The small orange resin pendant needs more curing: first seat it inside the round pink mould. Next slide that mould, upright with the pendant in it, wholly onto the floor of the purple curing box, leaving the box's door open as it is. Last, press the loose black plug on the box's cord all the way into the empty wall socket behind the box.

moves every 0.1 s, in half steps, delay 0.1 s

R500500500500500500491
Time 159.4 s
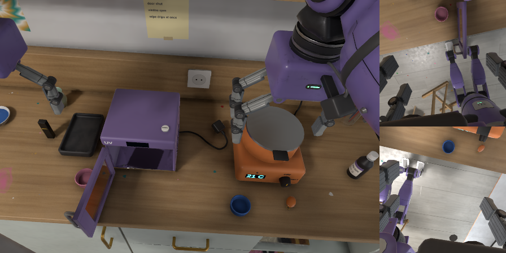C551 R541586321500600500600500495128e565547243 L426593334500600500600500495128e352557303

R505510501500492500500 L491496512499496498500
R513526502500478500476 L479488531500490496500
R523544503500464500500 L464482549498482492500
R531560505500450500462 L453476565497474488500
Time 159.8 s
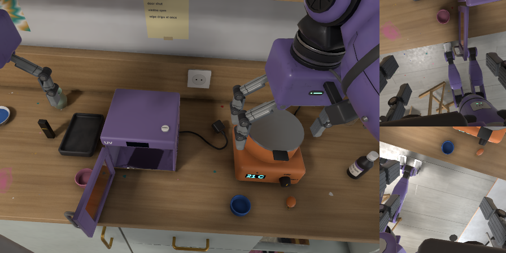C551 R543589321500600500600500507123e568550244 L422591339503600500600497501128e351557303

R534568506500444500500e544558507 L443474572497472488500
R535568507500444500477e522530494 L437476570498472489500
R535564505500444500500e517524490 L433476568498472489500
R534566503499442498483e522534494 L429478565498472489500
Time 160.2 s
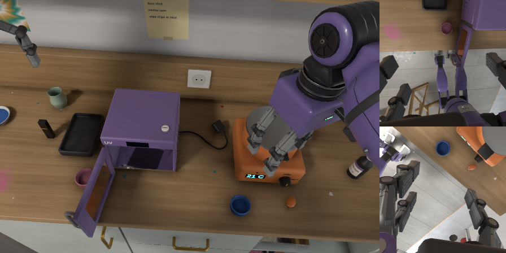C551 R551604322499600500588500548076e576561245 L409585355513599498597488522128e348560302

R535568505499442498500e516528493 L437482558500476493500
R535568505500444500487 L450488546501480495500
R535566505500444500500 L469492526502488496500
R534566503502442499492 L486496508
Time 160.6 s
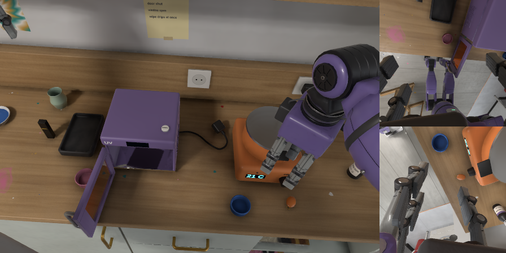C551 R559620324499600500559501581055e580567243 L397582366520598500591482538128e347562302

R534566503502442499500 L498498501501498502500
R535564505500442500497
R534562506500442500500
R531560505502444499500
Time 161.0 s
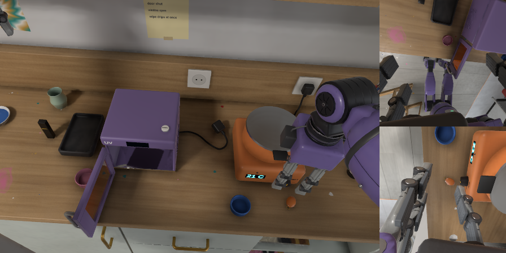C551 R566635325499600500517501599046e581569242 L396581366519598501590482539128e347562302

R530558503502444499497
R530556503501442497500
R531556505499442498500
R531556505500444500500
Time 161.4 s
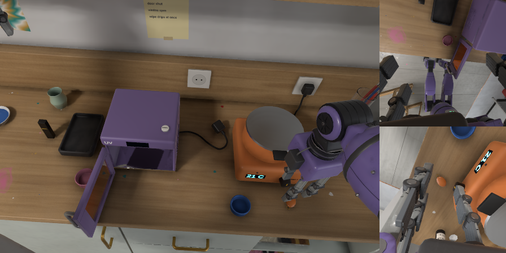C551 R573648325500600500473500596043e582571243 L396581366519598501590482539128e347562302

R528554504500444500500
R527552502502442499500
R528552504502442499500
R528552504500442500500
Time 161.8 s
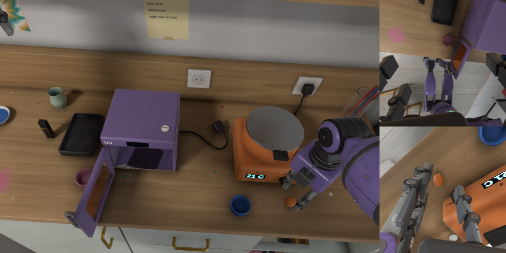C551 R580660326500600500434500575043e584574245 L396581366519598501590482539128e347562302

R525546504500450500500
R520536502502462499500
R512522500502476499500
R504508500
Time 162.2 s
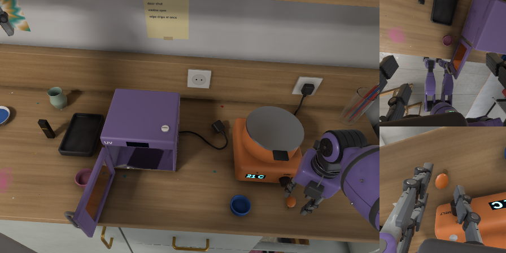C551 R584669327500600500412500548043e585578248 L396581366519598501590482539128e347562302

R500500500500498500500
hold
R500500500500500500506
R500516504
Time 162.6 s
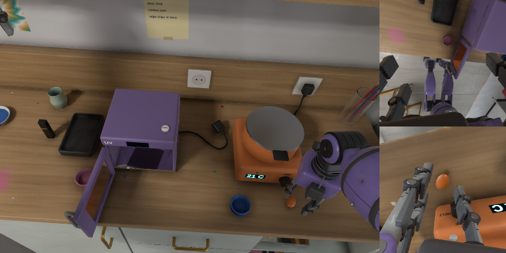C551 R585670327500600500411500546043e585578248 L396581366519598501590482539128e347562302

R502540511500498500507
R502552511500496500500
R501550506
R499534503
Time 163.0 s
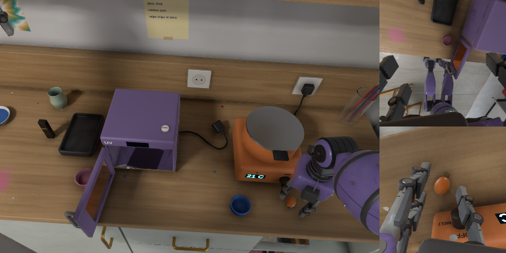C551 R585680329499600500410500544050e586583252 L396581366519598501590482539128e347562302

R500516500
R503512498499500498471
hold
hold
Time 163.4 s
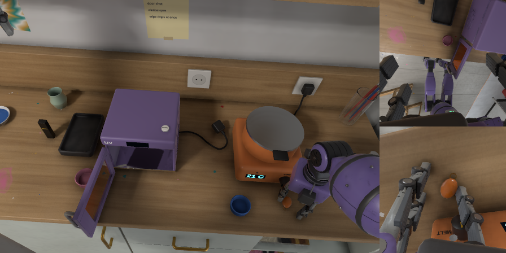C551 R585682329500600500410500544050e587584253 L396581366519598501590482539128e347562302

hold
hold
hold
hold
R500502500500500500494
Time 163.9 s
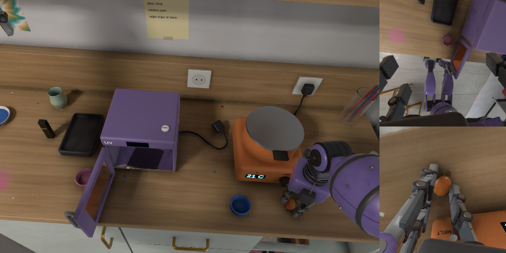C551 R585682329500600500410500544026e587584253 L396581366519598501590482539128e347562302

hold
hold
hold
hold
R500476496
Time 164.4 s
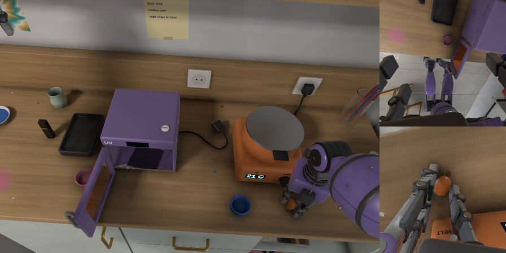C551 R585682329500600500410500544026e587584253 L396581366519598501590482539128e347562302

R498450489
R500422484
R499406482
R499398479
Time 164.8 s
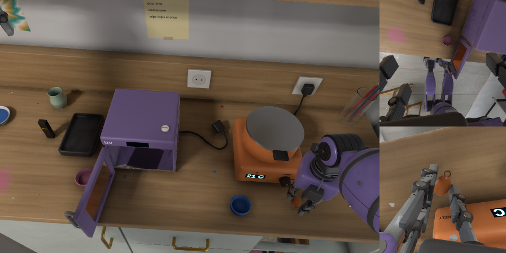C551 R585669326500600500410500544026e585578249 L396581366519598501590482539128e347562302

R499398479
R490400480498502501500e487470463
R477404481500506500500
R452420486500514500500
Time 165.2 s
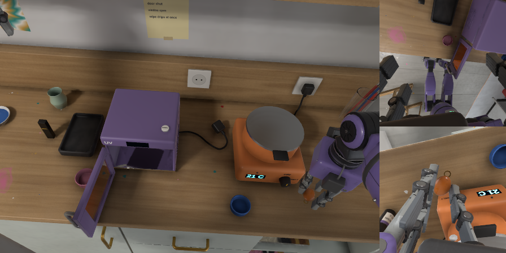C551 R583646322500600500411500545026e581569240 L396581366519598501590482539128e347562302

R428440492498520501500
R408466499498526501500
R400486504498530501500
R396498506499530503500
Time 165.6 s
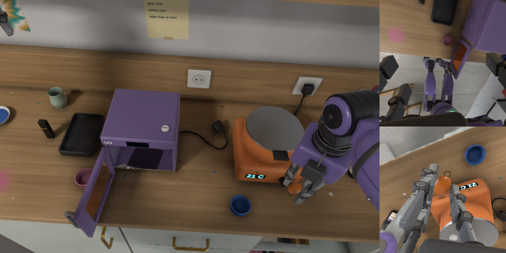C551 R566635320501600500420501560026e579565237 L396581366519598501590482539128e347562302

R396500506499530503500
R396500506499530503500
R395502507501530502500
R395502507501530502500
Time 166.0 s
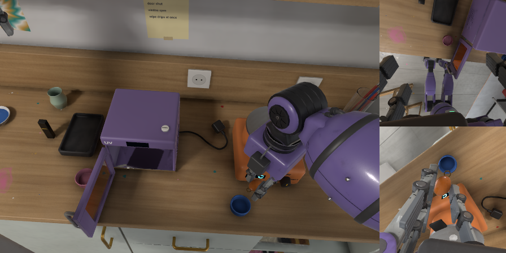C551 R540635321501600500438500579026e584575249 L396581366519598501590482539128e347562302

R396502506499530503500e519632621
R397502508499530503500e494618634
R396502509498530501500e473570626
R393500508498530501500e458524613 Le499498498
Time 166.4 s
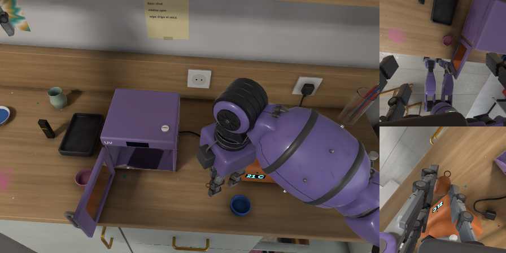C551 R520635322500600501456500590026e585595269 L396581366519598501590482539128e347562302

R394500505500528500500e450500600 Le501500502
R395500504501528502500e445490591 Le500502500
R396500506499530503500e438486588 Le501500502
R396500506499530503500e433480582 Le500500500
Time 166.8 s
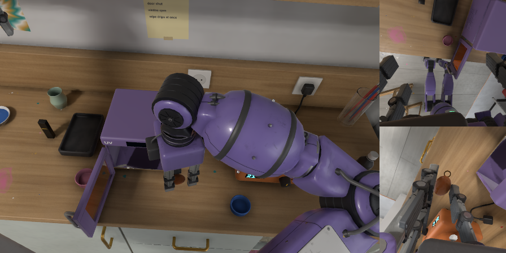C551 R497635324501600500477500597026e574598293 L396581366519598501590482539128e347562302

R394500505501530502500e425476577
R394500505501530502500e418482574
R396500506499530503500
R397500508499532503500
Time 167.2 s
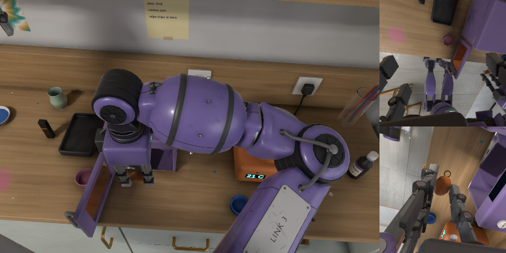C551 R474635325501600500500500600026e557593312 L396582366519598501590482539128e347562302

R396500506501530502500
R395500504501530502500
R396502506502530503500
R400506508501530502500
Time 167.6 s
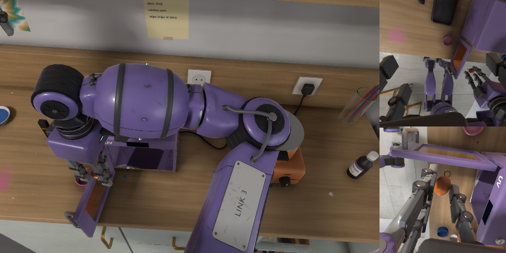C551 R448635326501600500526500596026e529591327 L396581366519598501590482539128e347562302

R403512513501528502500e413494526
R418532526501524502500e425508519
R435550536499520503500e445522514
R461564544500512504500
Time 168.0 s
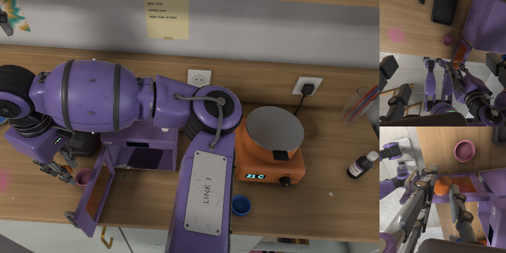C551 R431640330502600500542500591026e515591331 L396581366519598501590482539128e347562302

R482572548502506503500
R496576549
R503574547 L500500500
R505562539
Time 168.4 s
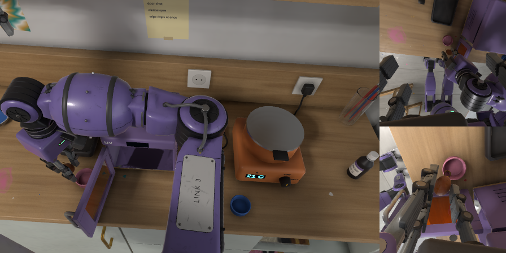C551 R426655340500600500547500588026e510600333 L396581366519598501590482539128e347561302

R504546530
R503524517
R503508505
hold
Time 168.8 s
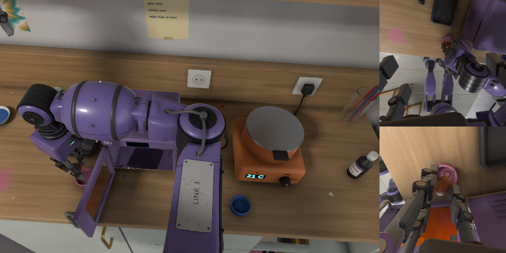C551 R427664345500600500546500589026e510606333 L396581366519598501590482539128e347561302

hold
R508528498
R514552496
R512556497e515524498
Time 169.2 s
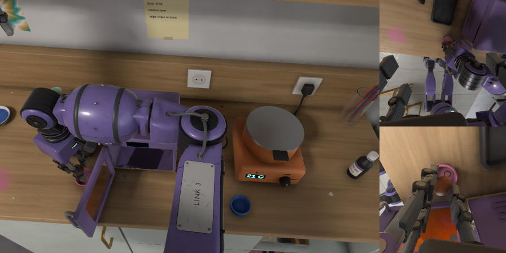C551 R428668345500600500546500589026e511607333 L396581366519598501590482539128e347561302

R505542501
R502526499
R500510500500500500514
R500504500
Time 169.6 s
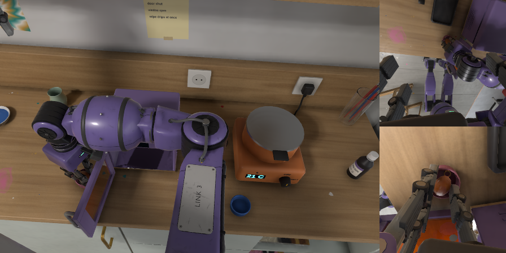C551 R429676345500600500546500589026e513612333 L396581366519598501590482539128e347562302

hold
hold
hold
hold
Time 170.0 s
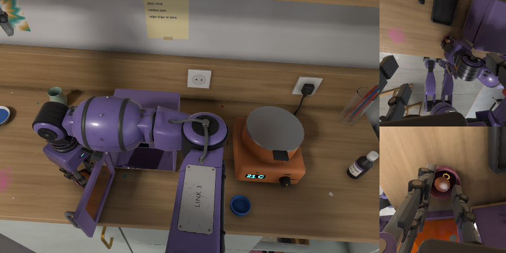C551 R429676345500600500546500589040e513612333 L396581366519598501590482539128e347562302

R500498500502500499515
R500492500508504493500
R498488501512510486516
R497488502510518482500
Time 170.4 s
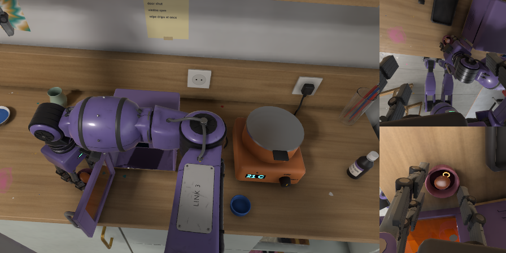C551 R429675345504600504548495587057e512611333 L396581366519598501590482539128e347562302

R495488503504524484509
R494488501498528485500
R496490500499526487500
R497494499499516491500
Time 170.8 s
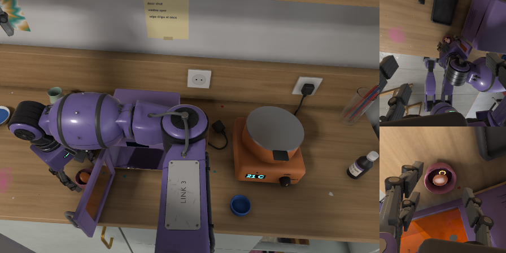C551 R428672345518598504564485575071e501607334 L396581366519598501590482539128e347562302

hold
hold
hold
R500516500
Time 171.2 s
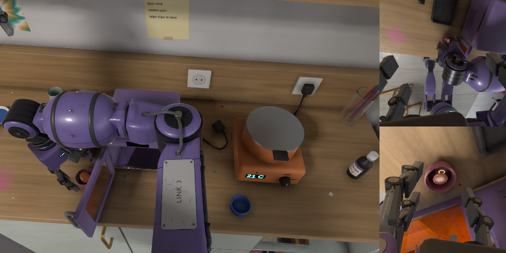C551 R428672345520598503566484574071e500607334 L396581366519598501590482539128e347562302

R500530500
R501534502
R498528501
R499520498
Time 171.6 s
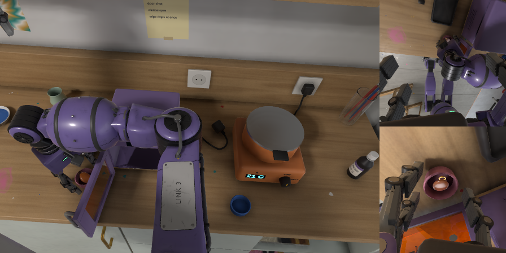C551 R428678345520598503566484574071e500610334 L396581366519598501590482539128e347562302

R500510500
hold
hold
R500500500500500500474
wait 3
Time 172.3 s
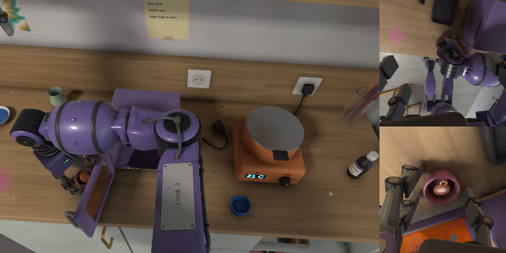C551 R428679345520598503566485574071e499612334 L396581366519598501590482539128e347562302

hold
hold
hold
hold
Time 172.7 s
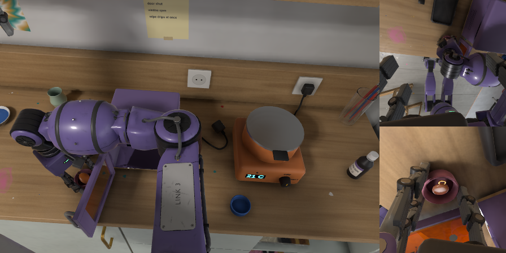C551 R428679345520598503566485574053e499612334 L396581366519598501590482539128e347562302

hold
R500502500500500500490
hold
hold
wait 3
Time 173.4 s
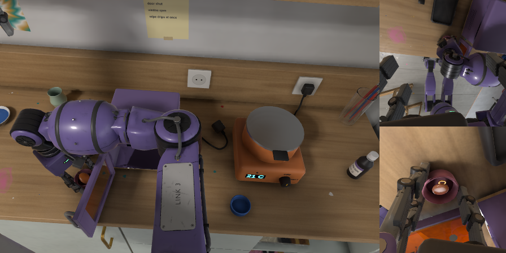C551 R428679345520598503566485574052e499612334 L396581366519598501590482539128e347562302

hold
R504476500500496500500e507480500
R508448498500494500500e510462501
R511420496502492499500
R515406494502488499500e517440497
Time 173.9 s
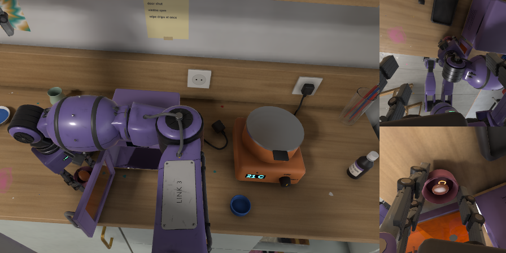C551 R429674345519598504564484575052e501607334 L396582366519598501590482539128e347562302

R514398496500486500500e516416493
R518398494499486498500e514416489 Le499500498
R527402491501484497500e523418484
R539410488502480496500e538416477
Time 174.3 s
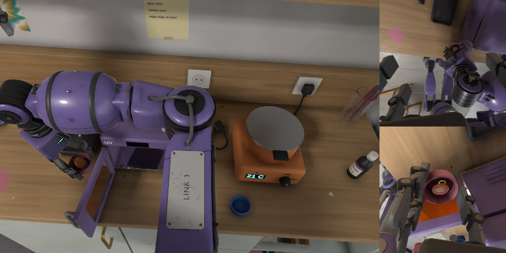C551 R432652344519598507556483581052e505591332 L396582366519598501590482539128e347562302

R560438480502474496500e563442477
R578470475503468498500
R587492474503464498500
R587506474502464496500
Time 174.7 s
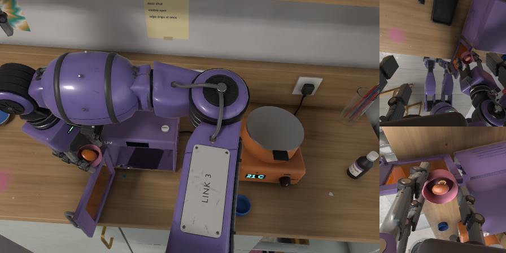C551 R445638340518597514538480590052e518579327 L396581366519598501590482539128e347562302

R574534484501468497500
R559562497501474497500
R541578510502480499500e547538488
R527584519502486499500
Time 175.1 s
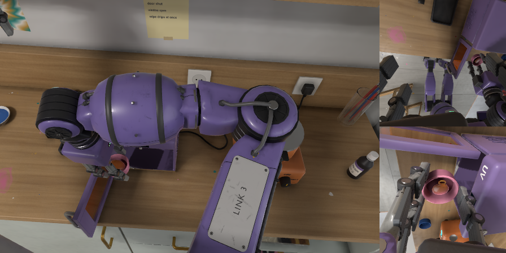C551 R462645336516597520514478596052e536584323 L396581366519598501590482539128e347562302

R520584518502488499500
R516582519503488501500
R513576522510490501500
R512568523519492500500e513552499
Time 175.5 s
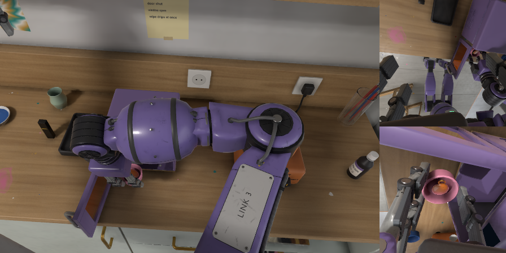C551 R467666341514596524503475597052e543596322 L396581366519598501590482539128e347562302

R505552525528494500500
R503538524531496498500
R500522516521498499500
R500512507
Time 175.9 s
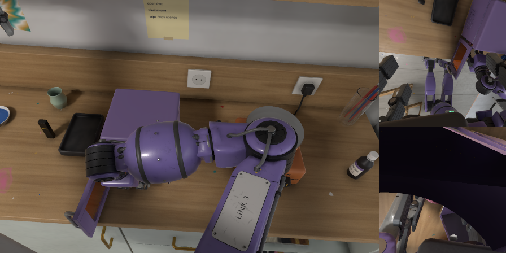C551 R468676346513590541499459591052e543603322 L396581366519598501590482539128e347562302

hold
hold
R498502501502500499510
R498502501502500499509
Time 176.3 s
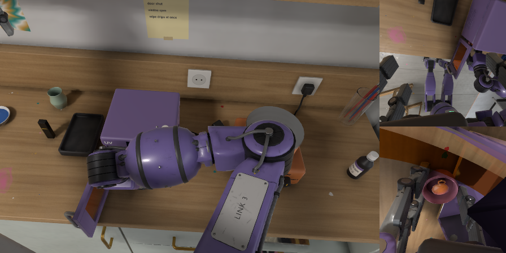C551 R468677347512589543499456590052e543605322 L396581366519598501590482539128e347562302

hold
hold
hold
hold
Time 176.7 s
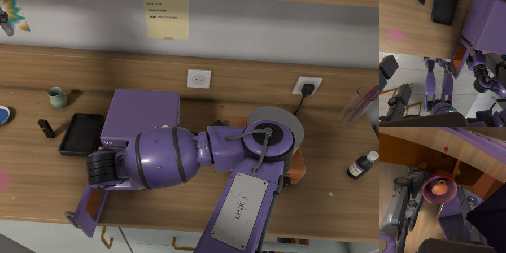C551 R468677347513589544499456590061e543605323 L396581366519598501590482539128e347562302

R500500500
R499498498508500502500
R501498497517500506500
R503498493526498508500
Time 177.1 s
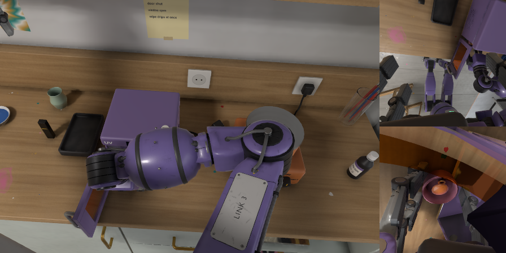C551 R468677347512588546499453589061e543605322 L396581366519598501590482539128e347562302

R503498493533498508500
R501496495536498509500
R501494497536498509500
R501490502535500505500e491524505
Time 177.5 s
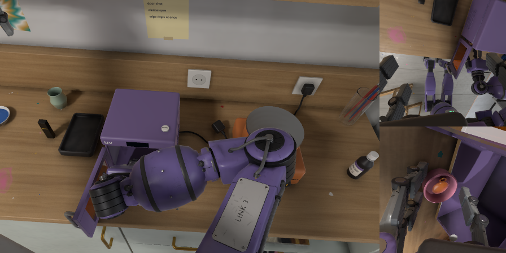C551 R469676345505576565502435576061e546610321 L396581366519598501590482539128e347562302

R500486507532500499500e483518510
R498482513522500498500e491506508
R501484521512500500500e498494501
R502488534
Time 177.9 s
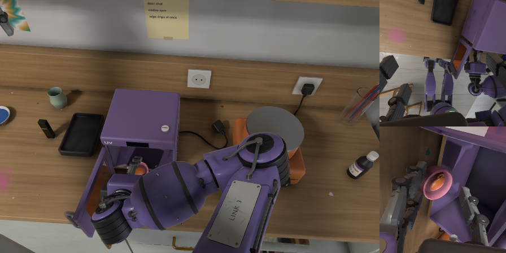C551 R469673347504559581503419559061e544614322 L396581366519598501590482539128e347562302

R502494543
R504498546
R504498546
R502498538
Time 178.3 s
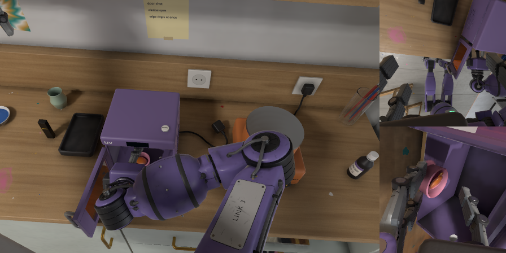C551 R469672356504558582503418557061e546611321 L396581366519598501590482539128e347562302

R500498528
R502500515
R500500504e498492501
hold
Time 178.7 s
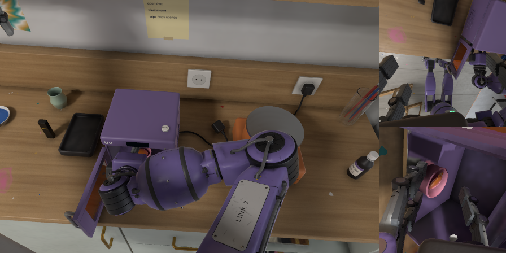C551 R470672362504558582503418558061e547610320 L396581366519598501590482539128e347562302

hold
hold
hold
R500498481493500500500
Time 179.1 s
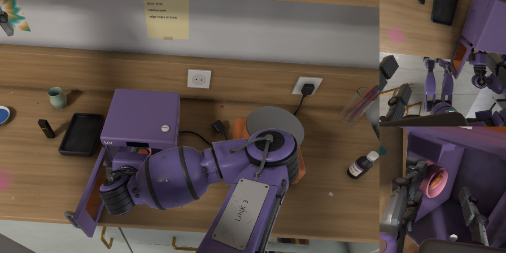C551 R469672362504558582503418557061e547609320 L396581366519598501590482539128e347562302

R499494459484500500500
R498490443475500501500
R502488433466502502497
R514488441464504503500e517460485
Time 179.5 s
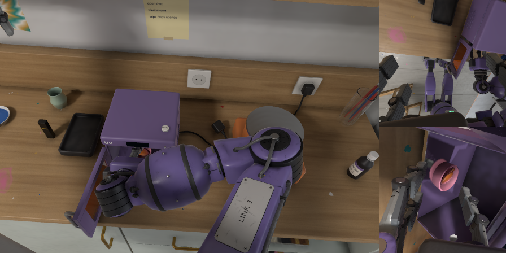C551 R469670352503569572503428569061e548606320 L396581366519598501590482539128e347562302

R524490451466504502496
R533490462465506500500
R540490469463508501500
R545490473464510503500
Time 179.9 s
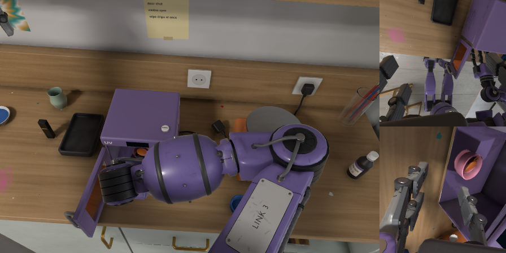C551 R475668342505585552506448585057e553598315 L396581366519598501590482539128e347562302

R550490475466512502497
R557490478469514502500
R564490483470518501500
R578492486473522502500
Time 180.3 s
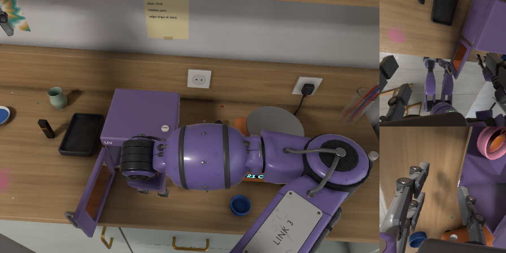C551 R487666336508596528516471594054e563593306 L396581366519598501590482539128e347562302

R585492494478526502500e545480438
R587494502481530500500 Le500494496
R586492512484532500497
R578492530486532499500
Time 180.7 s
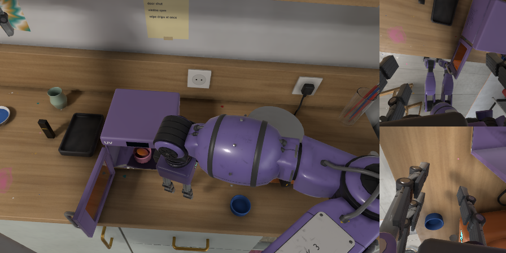C551 R506664336510599510536487592054e573589293 L396581366519598501590482539128e347562302

R567492551486532499500
R551488574490530499500
R534488589492526498500
R523488593493526497500
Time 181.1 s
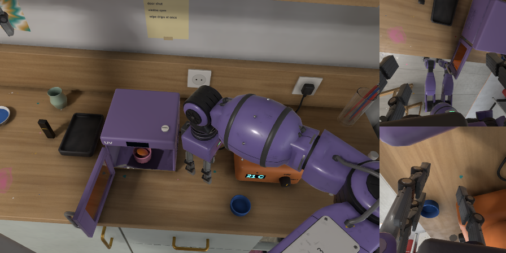C551 R520662349510599498557496582051e574589291 L396581366519598501590482539128e347561302

R518488596496524498500
R516488597496522498500
R516490597496522498500e445508561
R519496594498520497500e442504558
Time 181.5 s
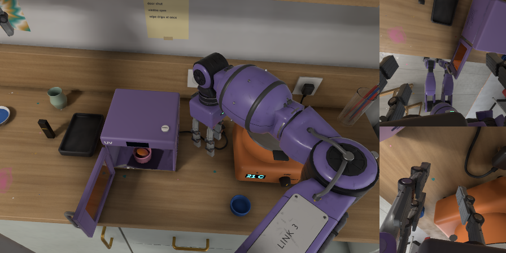C551 R524659370510599490571500570051e565592304 L396581366519598501590482539128e347561302

R521500590498516497500
R524504588501514497500
R524510583501512497500
R521512567500510496500
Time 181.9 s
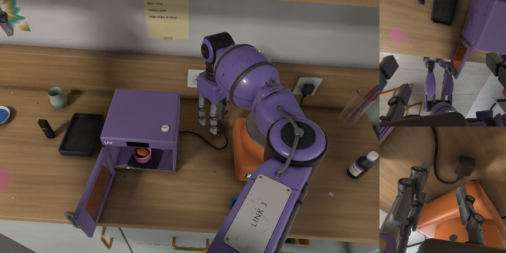C551 R529659390509599486580502560051e551595316 L396581366519598501590482539128e347561302

R514510547502506496500
R508506525
R502502508502500496500
hold
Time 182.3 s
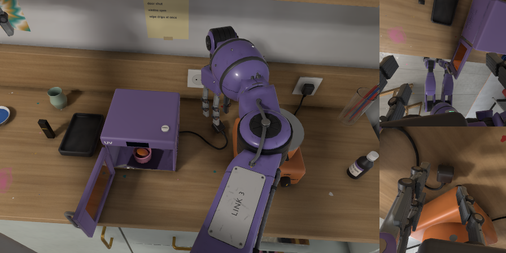C551 R532661398509598485582501557051e540599324 L396581366519598501590482539128e347561302

hold
R508516493510494506500
R516532484517488513497
R520540479518488515500e579504448
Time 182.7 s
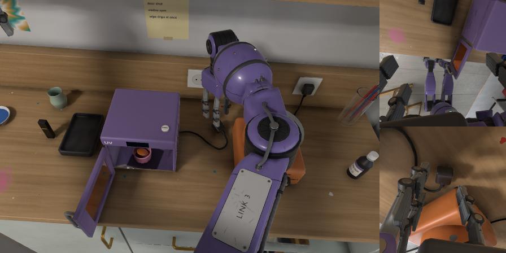C551 R533663397508599491580499559051e543599322 L395582367519598501590482539128e347561302

R513540483515490514500
R506540490
R502536496502498503500
R500524500
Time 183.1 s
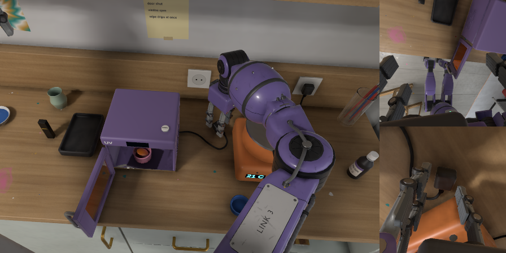C551 R535672394500600500577500564048e556601313 L396581366519598501590482539128e347561302

R502512499
R500504500
hold
hold
R500500500500500500478
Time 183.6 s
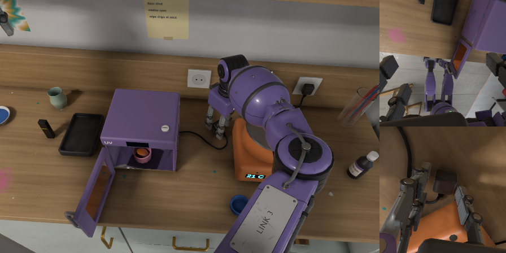C551 R535675394500600500577500564048e557603313 L396581366519598501590482539128e347561302

hold
hold
hold
hold
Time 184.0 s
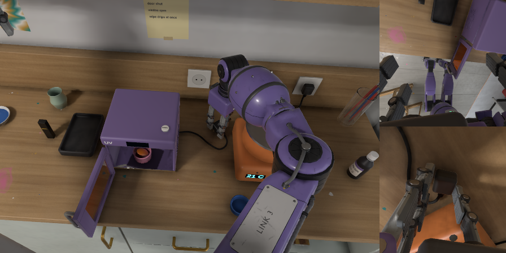C551 R535675394500600500577500564035e557603313 L396581366519598501590482539128e347561302

hold
hold
hold
R499482503507506500500
R496464505514514501500
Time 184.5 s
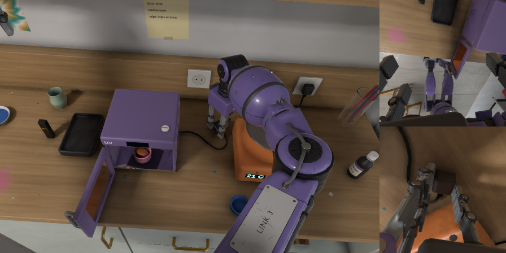C551 R535674394500600500577500564035e557603313 L396581366519598501590482539128e347561302

R491450508520518502500
R488446512523522503500
R486452515526522505500
R484464516529522506500
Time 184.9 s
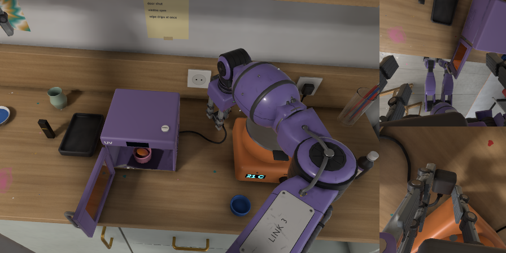C551 R533663396500599517586491551035e562598308 L396581366519598501590482539128e347561302

R482472517529520506500e521482473
R480476517529520506500
R480480517530520508500
R481486516530518508500
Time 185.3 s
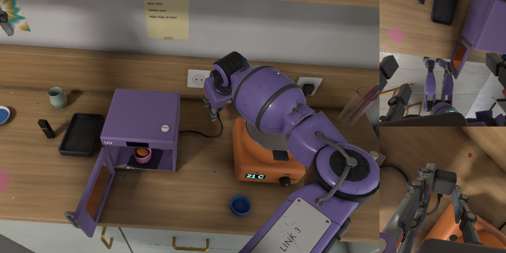C551 R529657400501592539593485533035e567594302 L396581366519598501590482539128e347561302

R482490517531516509500
R481494518531516509500
R482496517530516512500
R481498518530514512500
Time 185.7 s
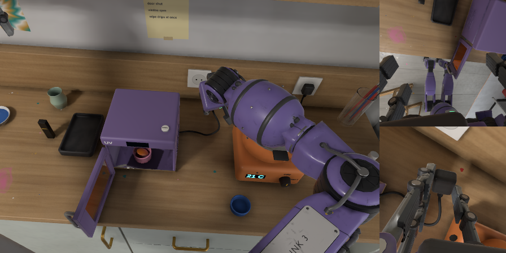C551 R525655404502581559597485517035e570595298 L396581366519598501590482539128e347561302

R480504517532512511500
R480506517534512510500
R480510517534510510500
R480512517534510510500e503536501
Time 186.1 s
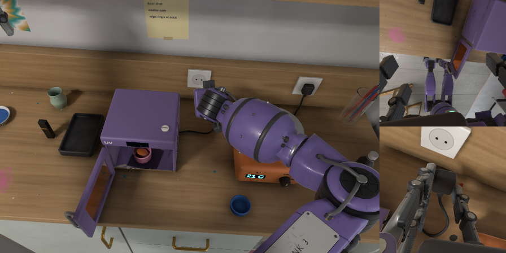C551 R521656408502561579600491504035e572602296 L396581366519598501590482539128e347561302

R481516518534508510500e499542505
R481518518534506510500
R483516515528504509500
R487510510522504506500
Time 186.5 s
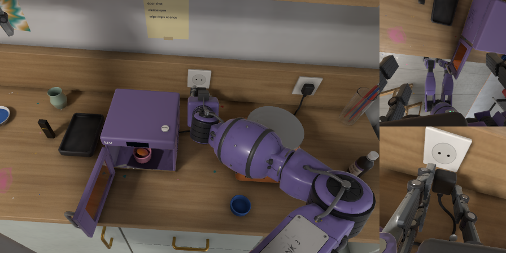C551 R517659412503543590600498498035e572609297 L396581366519598501590482539128e347561302

R493506504
hold
R500500500501500502500
hold
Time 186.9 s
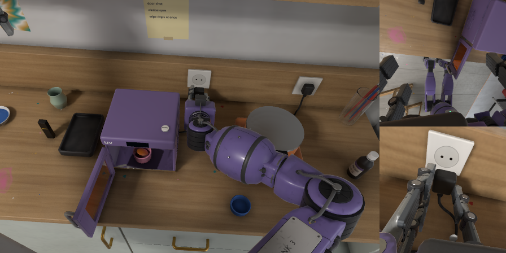C551 R515660413503536593600499497035e571615298 L396581366519598501590482539128e347561302

R502500499500500500500
R501500502
R499498517
R498494532503502501500
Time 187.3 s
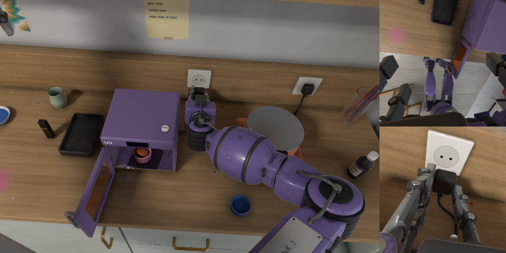C551 R516661413503536593600499497035e571615298 L396581366519598501590482539128e347561302

R498496532
R498500524
R501500518
R501500513e492496510
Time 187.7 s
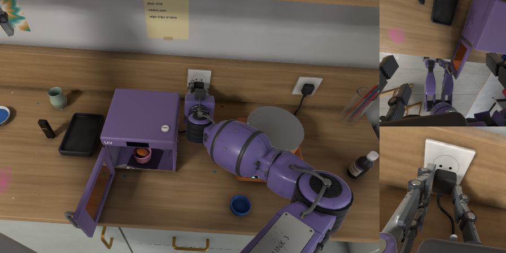C551 R515660420504535594600500496035e568617302 L396581366519598501590482539128e347561302

R500498512
R500498512
R502500511
R502500511
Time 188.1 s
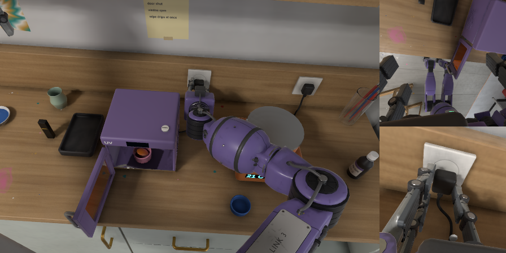C551 R515660423504535594600500496035e567616303 L396581366519598501590482539128e347561302

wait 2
R500500504
hold
R500500507
R500502516
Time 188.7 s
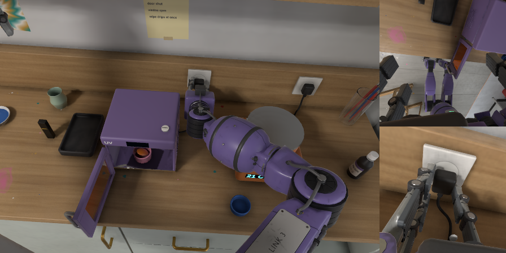C551 R516660423504535594600500496035e566617304 L396581366519598501590482539128e347561302

R501502525
R501502530
R501504530
R501504530
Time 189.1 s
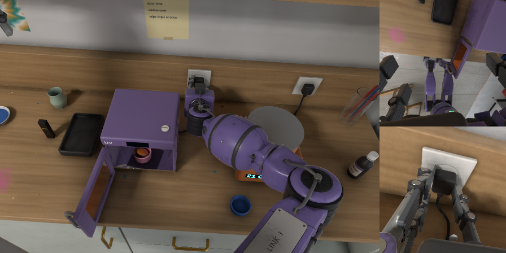C551 R516660426504535594600500496035e565617305 L396581365519598501590482539128e347561302

hold
R501502513
R500502504
R501500497
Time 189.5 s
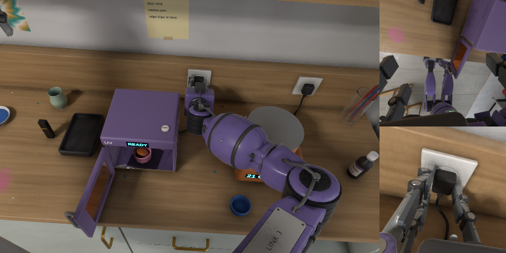C551 R516660426504535594600499496034e565618306 L396581366519598501590482539128e347561302

R500500493
R499500491
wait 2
R500500496
R500500500501500502515
hold
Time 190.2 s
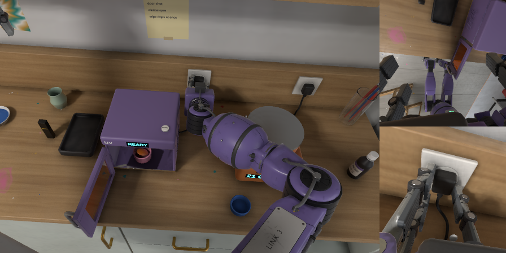C551 R516660426504535594600499496034e565618305 L396582366519598501590482539128e347561302

hold
R500500500500500500500
R501500495
R500496465e518488483
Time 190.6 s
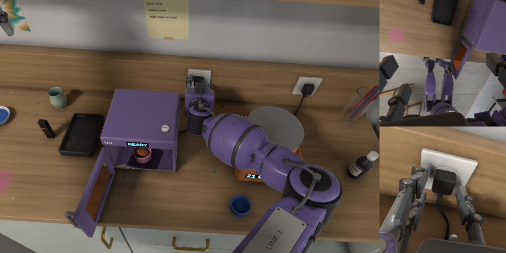C551 R516660426504535594600500496050e565618305 L396581366519598501590482539128e347561302

R501492434e532478467
R509474418
R516464418
R512474451
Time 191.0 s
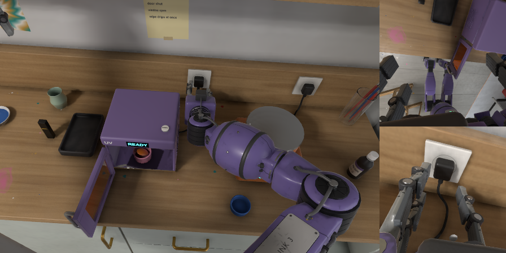C551 R516657414504535594600500496050e571614298 L396582366519598501590482539128e347561302

R505492485
hold
hold
hold
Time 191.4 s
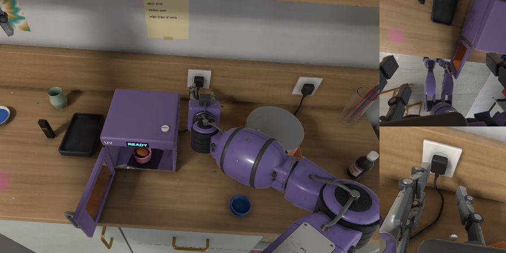C551 R518654408504535594600500496050e575611294 L396582366519598501590482539128e347561302

hold
hold
hold
hold
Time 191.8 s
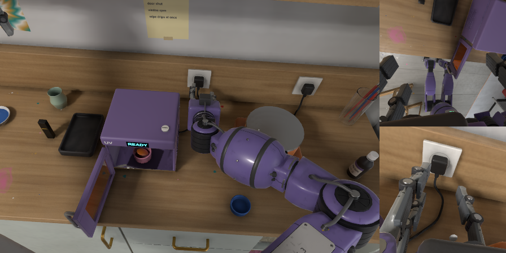C551 R518654408504535594600500496050e575611294 L396581366519598501590482539128e347561302

R499500498
hold
hold
hold
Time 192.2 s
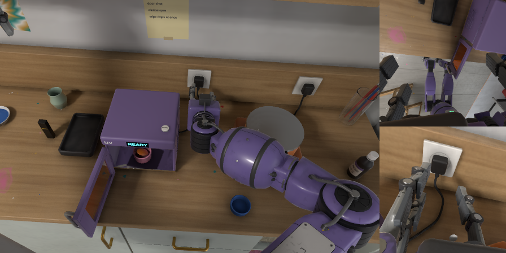C551 R518654408504535594600500496050e575611294 L396581366519598501590482539128e347561302

hold
hold
hold
hold
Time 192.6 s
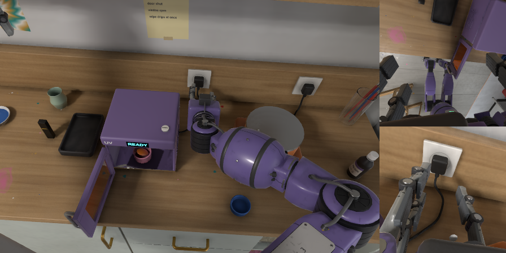C551 R518654408504535594600500496050e575611294 L396581366519598501590482539128e347561302

done
